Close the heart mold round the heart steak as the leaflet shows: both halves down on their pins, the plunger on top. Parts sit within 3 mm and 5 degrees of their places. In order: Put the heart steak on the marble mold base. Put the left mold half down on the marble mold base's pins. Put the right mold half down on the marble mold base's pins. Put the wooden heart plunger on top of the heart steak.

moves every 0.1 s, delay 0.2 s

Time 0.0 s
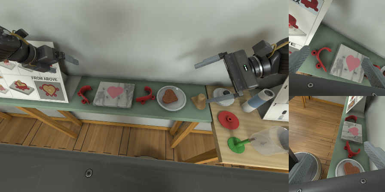C557 R548580316414552500480467592110e649573278 L418597353524584548595469509110e359512282

hold
B496500506
B487500520
L499499498 B475499538
R497498496 L497498495 B464498554
B458498563
B457498564
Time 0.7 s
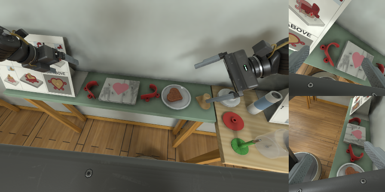C558 R548581316414551500480467592110e649573275 L417597352523585548595469509110e359512285

B461498559
B468498548
B480499529
hold
R502501503 L502501504
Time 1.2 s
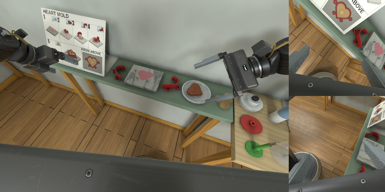C557 R548580317414552500480466592110e649573278 L417596353524584548594468509110e359513285

hold
L502501502
hold
hold
hold
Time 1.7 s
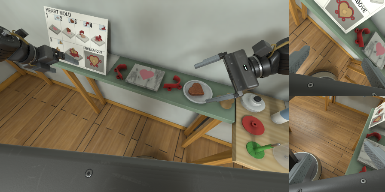C557 R548580316414551500480467592110e648573277 L418597353524585548595469509110e358512281

hold
hold
hold
hold
R504513507498505492500
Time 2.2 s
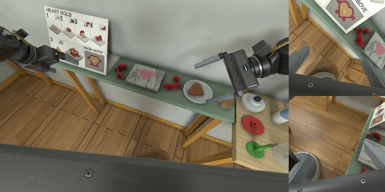C557 R548580316414551500480467592110e648573278 L418597353524585548595469509110e359512282

R509528516495510484500
R513539523492515478500e491481523
R516544526491517475500e491471525
R521545527491520474500e491466524
R526545528491523477500e491470520
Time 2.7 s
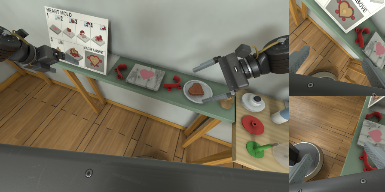C557 R551590322425566506486476596110e646570283 L418597353524584548595469509110e359512282

R532543530491527483500e496477510
R537540531492530490500e503485498
R541534530494532497500e510499486
R542529529497533503500e514509478
R539529528498532507500e514519475
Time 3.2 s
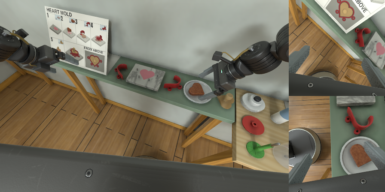C557 R566613337457588518526493596110e644558290 L418597353524584548595469509110e359512282

R532530528499529508500e509523480
R515532524500519506500
R498531518501509503500
R492521510
R495508504501501500500
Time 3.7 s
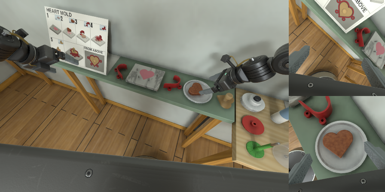C557 R580626350460586533564500577110e648565282 L418596353524584548595469509110e358512282

hold
R500499499
hold
R497505502500500500494
R492515506
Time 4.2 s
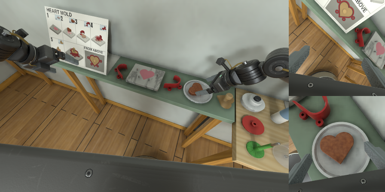C557 R578632352460585535566500575110e647569283 L418597353524584548595469509110e359512282

R489522508
R489524509
R491518508
R494512504
R497505502500501500480
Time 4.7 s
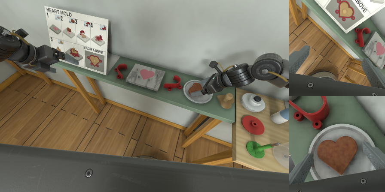C557 R574640355460585535566500575104e643573286 L418597353524584548595469509110e359512282

R499503501
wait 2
R500501500500500500497
hold
R500492500
R500477500
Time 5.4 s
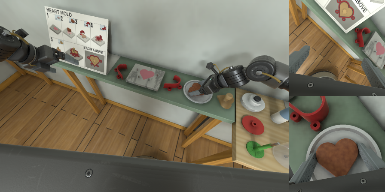C557 R573642356461585535567500575085e642575288 L418597353524584548595469509110e359512282

R500463501
R500460500
R500469499
R500484500
hold
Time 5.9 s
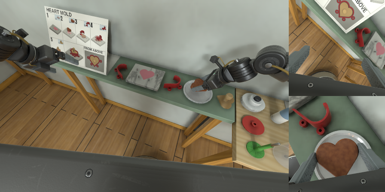C557 R573631356461585535567500575085e643569288 L418597353524584548595469509110e359512282

hold
hold
R484499506500508500500
R467498514500516500500
R452498521500523500500
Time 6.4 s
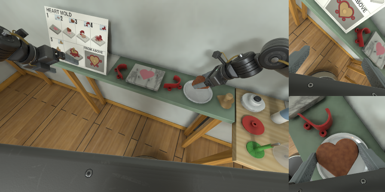C557 R573627356461585535567500575085e643567289 L418597353524584548595469509110e359512282

R446498525500527500500
R442498525500529500500e438493554
R443497524500529500500e428473555
R444497523501529499500e420458552
R444497524501529499500e410451545
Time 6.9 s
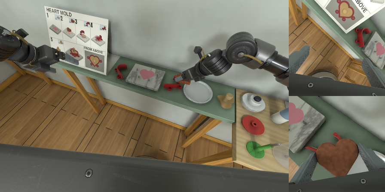C557 R551626366476585547590501544085e623569308 L418597353524585548595469509110e359512282

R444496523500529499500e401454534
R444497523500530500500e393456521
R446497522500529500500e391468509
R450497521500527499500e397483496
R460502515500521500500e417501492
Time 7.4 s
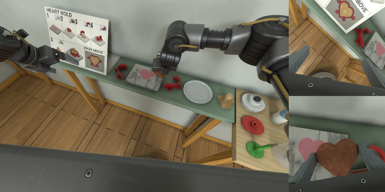C557 R523626378502585552600500496085e578548328 L418597353523585548595469509110e359512282

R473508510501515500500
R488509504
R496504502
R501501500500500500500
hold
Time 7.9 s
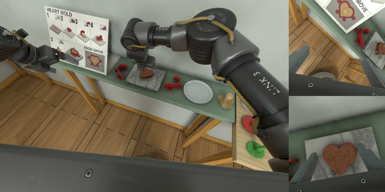C557 R506627385519585549593500464083e543547325 L418597353524584548594468509110e359512282

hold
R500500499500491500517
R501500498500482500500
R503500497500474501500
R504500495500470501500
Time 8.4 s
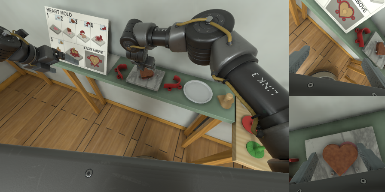C557 R506628385517585550595500467087e544546326 L418597353524584548594468509110e359512282

R503499495501468501500
R502500494501468500500
R502500494500468500500
R502500493500468501500
R502500493500468501500
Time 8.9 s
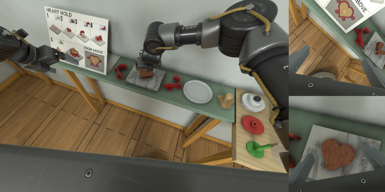C557 R507628383491584553599500516100e565542329 L418597353524584548595469509110e359512282

R503500493500468501500e533496496
R503499493500468501500e527496496
R503499492501470501500e524498496
R502500493501474501500e517499497
R502500495500480500500e510500498
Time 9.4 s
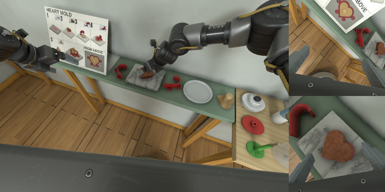C557 R508628380465584541576500565100e582540327 L418597353524584548595469509110e359512282

R502500497500489500500e505500499
R501500498500496500500
hold
hold
hold
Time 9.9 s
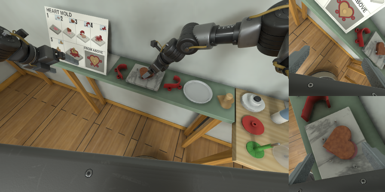C557 R509628377454584530554500584100e587540326 L418597353524584548595469509110e359512282

R495510504500500500493
R490519508
R487524509
R488521508
R492515505500500501500
R495509502500500501481
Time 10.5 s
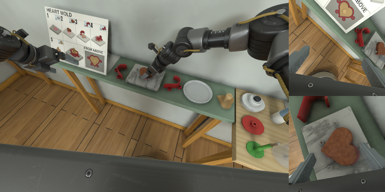C557 R505634380454584529554500584093e583545327 L418597353524584548595469509110e359512282

R499503501
R499502500
R500502500500500500495
hold
hold
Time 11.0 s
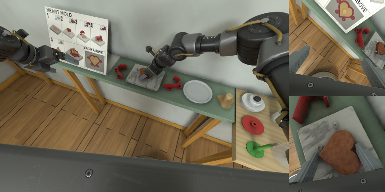C557 R503638381453584529553500585076e579549328 L418597353524584548595469509110e359512282

R500501500
R500495500
R500489500
R500489501
R500494500
hold
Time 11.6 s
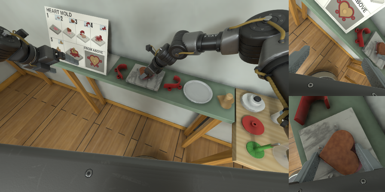C557 R503636381453584529553500585075e580548328 L418597353524584548595469509110e359512282

R500499500
hold
R501499500500498500500
R502500500500495500500
R503500500500493500500
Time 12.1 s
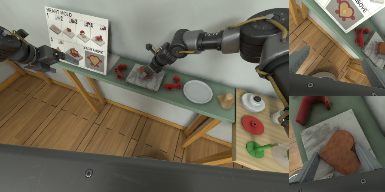C557 R503635381453584529553500585075e580547328 L418597353524584548595469509110e359512282

R503501501500492500500
R503501501500492500500
R503501500500492500500
R502503500500494500500
R502508500500496500500
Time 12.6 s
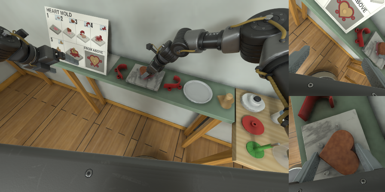C557 R504635381450584523542501591075e580547328 L418597353524584548595469509110e359512282

R501509500500498500500
hold
R500501500
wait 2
R500500500500500500514 L494513489500501493500
R500500500500500499510 L489524479499501487500
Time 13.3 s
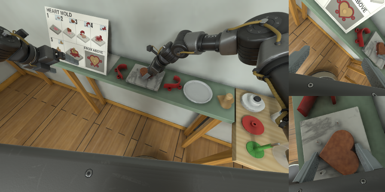C557 R505638382449584520538501593075e580549328 L418597353524584548595469509110e359512282

R499500499500500499500 L488529477499501486500
R497498499 L491524482500500488500
L495521486500500491500
L499519487499500491500
R502498500 L501521487499499491500
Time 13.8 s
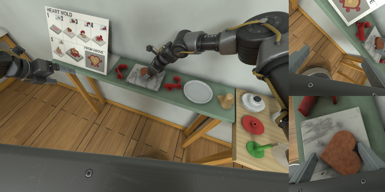C557 R505638382450584520537500593085e580549328 L414605346536580547589455508110e348536268

R500483500 L509531490499496492500
R499467499 L518541495498492494500
R505467498500503500500 L525532502498492498500
R512482496500506500500 L523515507498493502500e509519525
R515491495500508500500 L519504511499495505500e512523530
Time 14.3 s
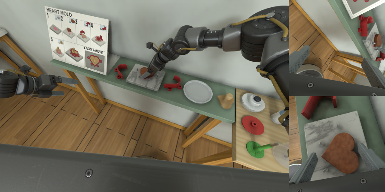C557 R505632382450584520537500593085e581545328 L417621340547574548580441513110e347570259

R515492494500509500500 L517503512499495506500e516527534
R514492494500509500500 L517504511499496505500
R514492494500509500500 L517503511499496505465
R517495493499510500500 L518502512499496506500
R521497491499512500500e518492494 L520500515499495508500
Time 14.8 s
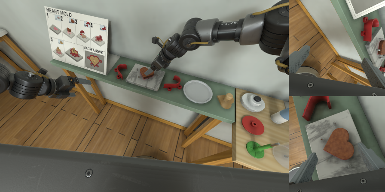C557 R511625379453584527549500587085e589539326 L426625345537578551582447522110e353582273

R524499490500514500500e519493493 L522499516499495508500e527490556
R524500490500514500500e519494493 L523499516499495509500e522468559
R524500490499515500490 L520499516499495509500e522454557
R525499489499515500500 L521498516498495509500e529450557
R525499488500515500500 L521498517498495509500e537446555
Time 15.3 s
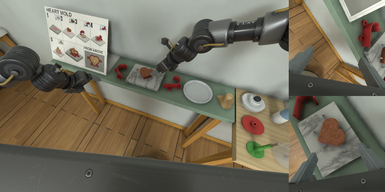C557 R521623375459584536567500575085e598536323 L436626352523582552585457529088e365582298

R527500488500515500500 L522497517498495509500e544447551
R528500489500516500500 L522498517498494510500e552451547
R536499485499522500500 L530497522498493513500e575444550
R547499479499528499500 L539496530498491517500e602440550
R556500475499532499500 L546495535498489520500e617442539
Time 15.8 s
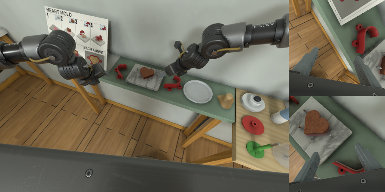C557 R534623369470584545584501554075e606534319 L447625361506586551588471538075e384557324

R560500474499534500500 L546496536497489520500e621454522
R559499473499535500500 L532505531498491514500e592472508
R556498472499534499500 L512516523499495507500e553490501
R554498472499534498500 L498518513e521500500
R554498472499534498500 L496511505
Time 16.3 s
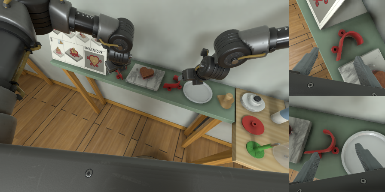C557 R560623357496585553600502504075e612528314 L466624377473584546585498553075e434533339

R556499471499534499500 L499504500500501500500
R559500470499535499500e504490495
R560500470499535499500e507492493
R556500471499533499500e512493490
R545508480499525499500
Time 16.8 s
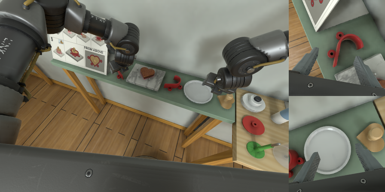C557 R588622343526585545585502448075e616523311 L467629381470584546584500554075e441533340

R533517493499515499500
R520517499499508499500
R509509501
hold
hold
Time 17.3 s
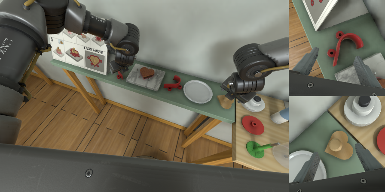C557 R608627335541585532561500421075e623526307 L467629381471584546584500554075e441533340

hold
hold
hold
L501500500
hold
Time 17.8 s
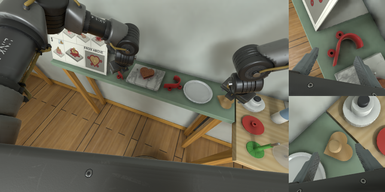C557 R609627336542585532560500420075e623526308 L467629381471584546584500554075e441533340

hold
L498509505499500500460
L496518511499500500460
L493523513500500500460
L493520512500500500460
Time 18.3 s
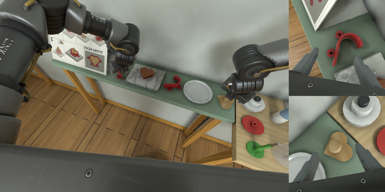C557 R609627336542585532560500420075e623526308 L467629381471584546584500554075e441534340

L495514508
L497508504500500500462
L499503501
L499502501
hold
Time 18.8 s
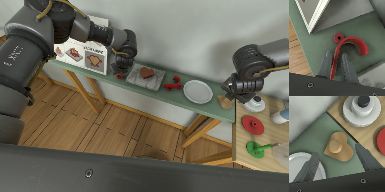C557 R609627336542585532560500420075e623526308 L464638386470584545584501554012e441541341

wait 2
L500498500
L500483500
L500465500
L500455500
L499459499
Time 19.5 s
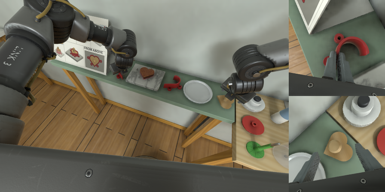C557 R609627335542585532560500420075e623526307 L464637386470584545584501554006e440540340

L499475499
L500490500
hold
hold
L500500500
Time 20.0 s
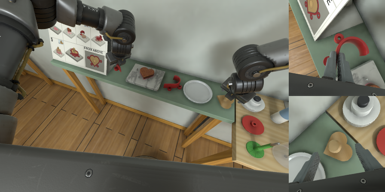C557 R609627336542585532560500420075e623526308 L464621386470584545584501554006e438529339

hold
hold
L499500500
hold
hold
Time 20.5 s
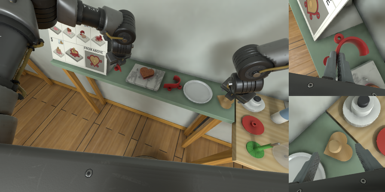C557 R609627336542585532560500420075e623526308 L464621386470584545584501554006e438529339

hold
L515499496500502500500e512497499
L531500494500504500500e525498499
L546500491500507501500e536500498
L553499491500508501500e540503497
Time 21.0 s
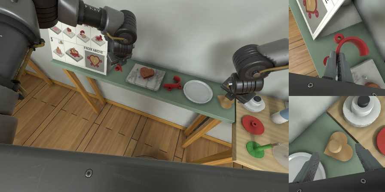C557 R609627336542585532560500420075e623526308 L467621386471584545585500553006e439529339

L555500490499508500500e542503495
L551501491499507500500
L537507493500506500500
L524511495500504500500
L510510498
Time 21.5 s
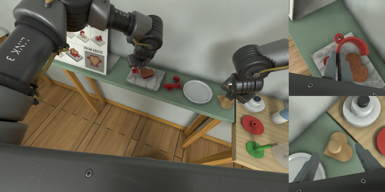C557 R609627336542585532560500420075e622526308 L492622381476585548591502542006e458530337

L504504499
hold
hold
hold
L500507501
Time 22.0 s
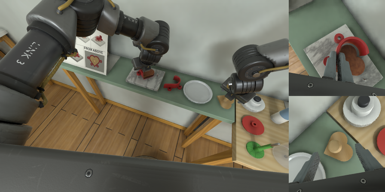C557 R609627336542585532560500420075e623526308 L496625380477585548592502540006e463533336

L499513501
L499516500501500500500
L500513500
L500513499
L500511500
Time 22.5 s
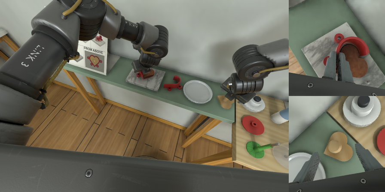C557 R609627335542585532560500420075e622526308 L496630381477584549592502540006e464536336

L500508500
hold
hold
hold
L500501499499500500516
hold
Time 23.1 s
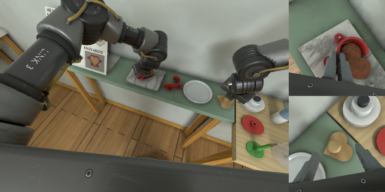C557 R609627336542585532560500420075e623526308 L496633381477584550592501540006e464540337

hold
L500498500
L500482500
L501467500500501500500
L506463498500510500500
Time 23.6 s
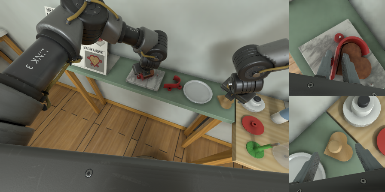C557 R609627336542585532560500420075e622526308 L496633381478584549592501540022e464539337

L512471495500519500500
L517485493500527500500e483479499
L520495493500531500540
L521502492499533500540
L521502491499533499540
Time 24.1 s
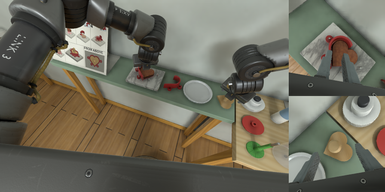C557 R609627336542585532560500420075e623526308 L501620379489584553598501519022e459528336

L521502491500533499540
L521502490500532499500
L521502489500533499500e478502503
L521502489499533499500e479501502
L520502489499533499500
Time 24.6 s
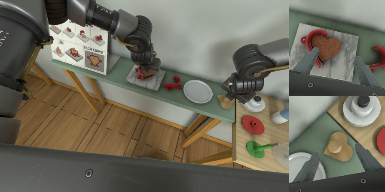C557 R609627336542585532560500420075e623526308 L512620374521584549591501458075e448526338

L520503489500533499500
L519502488500533499500
L519502487500533499500
L519501488499532499500
L519502487499532499500
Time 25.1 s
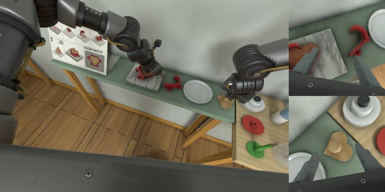C557 R609627336542585532560500420075e623526308 L522621368545584530554501416075e440528339

L519503487500532499500e511505501
L518506488500530499500e517504500
L519514492500521500500e522512501
L519521495500511500500e521521502
L513517497e514515501
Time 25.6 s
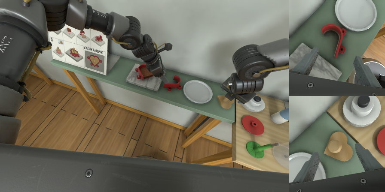C557 R609627336542585532560500420075e623526308 L531623363554584502503500400075e443531339

L505508499
hold
hold
hold
L506509500500500500460
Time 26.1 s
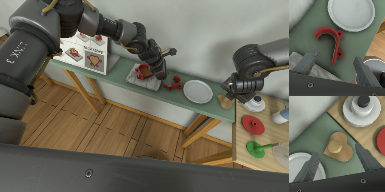C557 R609627336542585532560500420075e623526307 L536628362555584499498500400075e449536339

L513518500500500500460e511520501
L516523499499500500460e513527501
L513520500500500500467e512523500
L509514500e508515500
L505508499500500500470
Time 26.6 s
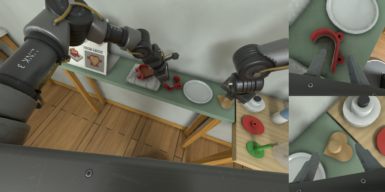C557 R609627336542585532560500420075e622526307 L540635362555584498498500400037e452543340

L502504500
L501502500
hold
hold
hold
L500499499
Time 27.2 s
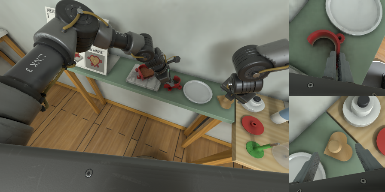C557 R609628336542585532560500420075e623526308 L542639362554584498498500400006e455547340

L500483499
L501465500
L500455501
L499459499
L500475499
L500490500
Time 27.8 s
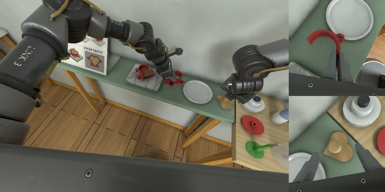C557 R609628336542585532560500420075e622526308 L542626362555584499498500400006e453540339

L500499500500500500500
hold
hold
L486499505500494500500
L472498512500488500500
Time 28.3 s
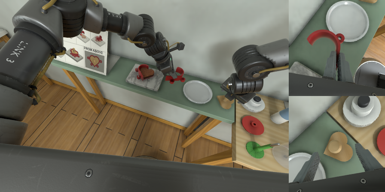C557 R609628335542585532560500420075e622526308 L542622361554584499498500400006e452535339

L457497518500483500500
L451497520500481500500e458492500
L448497521500480500500e456492498
L454498519500481500500e462495497
L465504514500485500500e472501498
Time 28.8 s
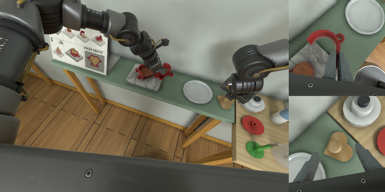C557 R609627335542585532560500420075e623526307 L526620369553584512522500402006e439533339

L477509509500491500500e483504499
L489509504500496500500
L496504502
hold
hold
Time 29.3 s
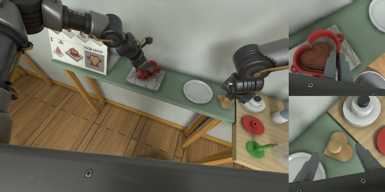C557 R609627336542585532560500420075e623526307 L512622374551584521539500408006e427533339

hold
hold
L499507501
L498514501
L497517501
L498513501
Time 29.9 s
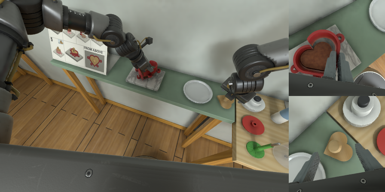C557 R609627336542585532560500420075e623526308 L512623374550584521539500408006e427533339

L499512500
L500511500
L500511500
L500511500
hold
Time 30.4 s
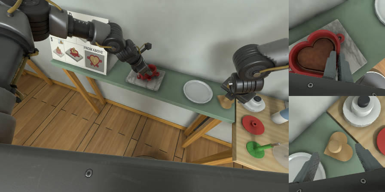C557 R609627336542585532560500420075e623526308 L511630375550584521539500408006e427539340

L500502500
hold
hold
R503510505499499500477 L500502500500500500516
R505519510499498501500 L500501500
R508524512
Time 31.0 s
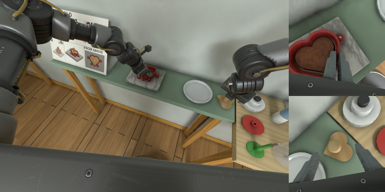C557 R609627336542585532560500420075e623526308 L511633375550584521539500408006e427541340

R508521510 L500498500
R506515506 L499484500
R504508503501500500468 L497469498500499500500
R501503501 L488461492500496500500
R501502500 L477465483500492500540
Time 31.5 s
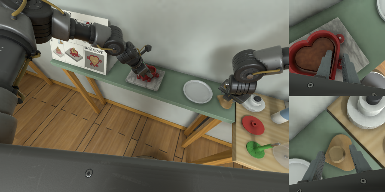C557 R612636340540586531562500421052e625534307 L511632375550584521539500408022e426540340

L463476475500487501540e466473488
Re502504499 L455487469499484501540e463477486
L452493467499483501540
R500499499 L454495468499484501500
R501489499 L461495473499486501500
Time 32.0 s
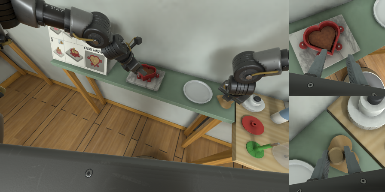C557 R613638341540586532562500421030e626535307 L498617366546584529554500416049e414527335

R501475500 L470497480499489501500
R500464500 L483498488
R500461500 L493500495500498501500
R500465500
R500472500
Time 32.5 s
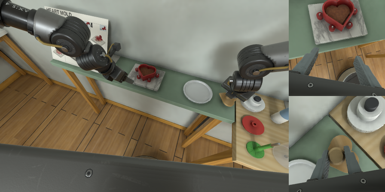C557 R613629340540586532562501421030e628530304 L481615354538585537570500429075e401522329

R500484500
hold
hold
hold
R481500508500490500500e489498508
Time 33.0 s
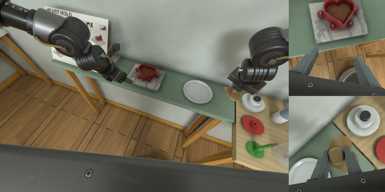C557 R612618340540586532562500421030e629522301 L480615354537585538571500429075e402522329

R461500517500480500500e482497514
R443499524500471500500e476498518
R436499527500468500500 L499500500
R433498528500466500500
R432499528500466500500
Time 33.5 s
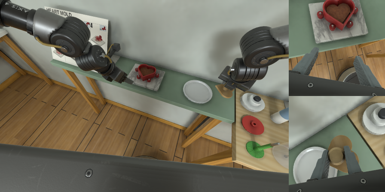C557 R603618345534586538574500433030e622521306 L480615354537585538570501429075e401522329

R433499527501466501500e483507513
R431499527501466501500e485507512
R431498527501465501500e484509512
R431498526500465501500e481511513
R432499525500465501500e480511513
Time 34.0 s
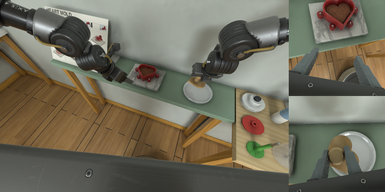C557 R566617360505586551600499491030e612524313 L480615353537585538571500429075e402522329

R431499525500465501500e475511514
R432498525501466501500e470511515
R431498524500466501500e465511515
R432498523500466501500e459510515
R437500521500467501500e456509513
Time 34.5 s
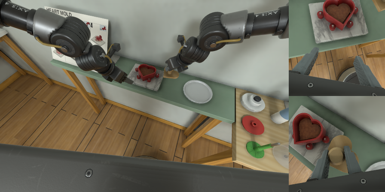C557 R532617372476586545588500548030e600529321 L480615353537585538571500429075e402522329

R450504517501474501500e460513511
R466509512501482501500e471513507
R483508506501491501500e484510504
Re495502501
R501500500500500500500
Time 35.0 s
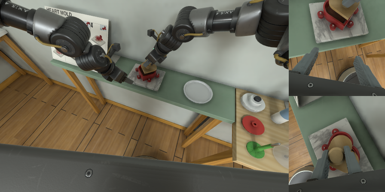C557 R505619382457586528555500583030e581534327 L481615353537585538571500429075e402522329

hold
hold
R501506501
R503512501
R503515500
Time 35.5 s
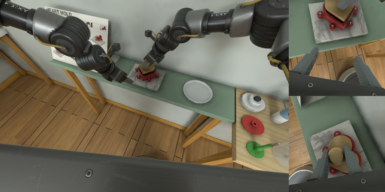C557 R503620382456585527553500585030e579535327 L481615354537585538570500429075e402522329

R502512500
R500511500
R500510500
R500507499
hold
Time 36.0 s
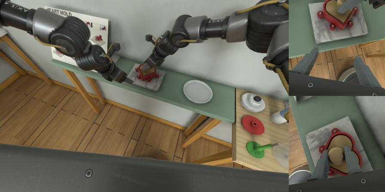C557 R504626383456585527553500585030e579539328 L480615353537585538570500429075e402522329

hold
R500501500500500500518
hold
hold
R500498500
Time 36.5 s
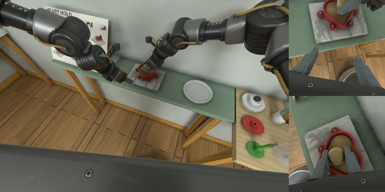C557 R504627383456585528553500585030e579540328 L481615354537585538570500429075e402522329

R500484500
R501468499
R502456498
R506451496500500499540
R510448493499500500540
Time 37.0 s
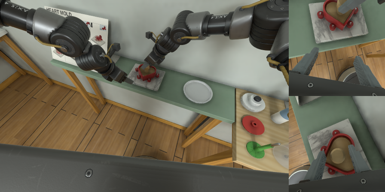C557 R504619382456585528553500585048e579536327 L481615353537585538570500429075e402522329

R514449492499500500540
R514457492500500500540
R511466493500500500537
R506481495
hold
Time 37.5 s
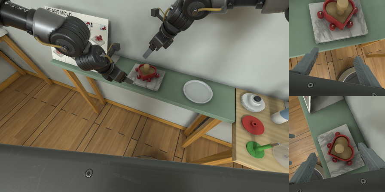C557 R510596379456585528553500585094e586520322 L480615354537585538570500429075e402522329

hold
hold
hold
hold
hold
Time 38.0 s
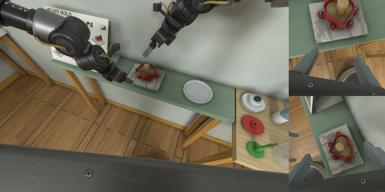C557 R511593378456586527553500585110e588517320 L481615353537585538570500429075e402522329

hold
hold
hold
hold
hold
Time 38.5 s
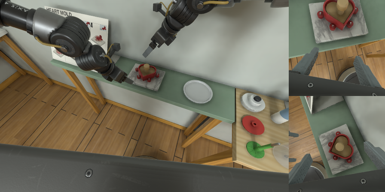C557 R511593379456586527553500585110e588517321 L481615353537585538570500429075e402522329

hold
hold
hold
hold
hold
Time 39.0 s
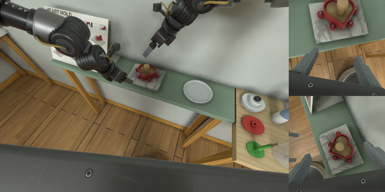C557 R511593379456586527553500585110e588517320 L481615353537585538570500429075e402522329

done
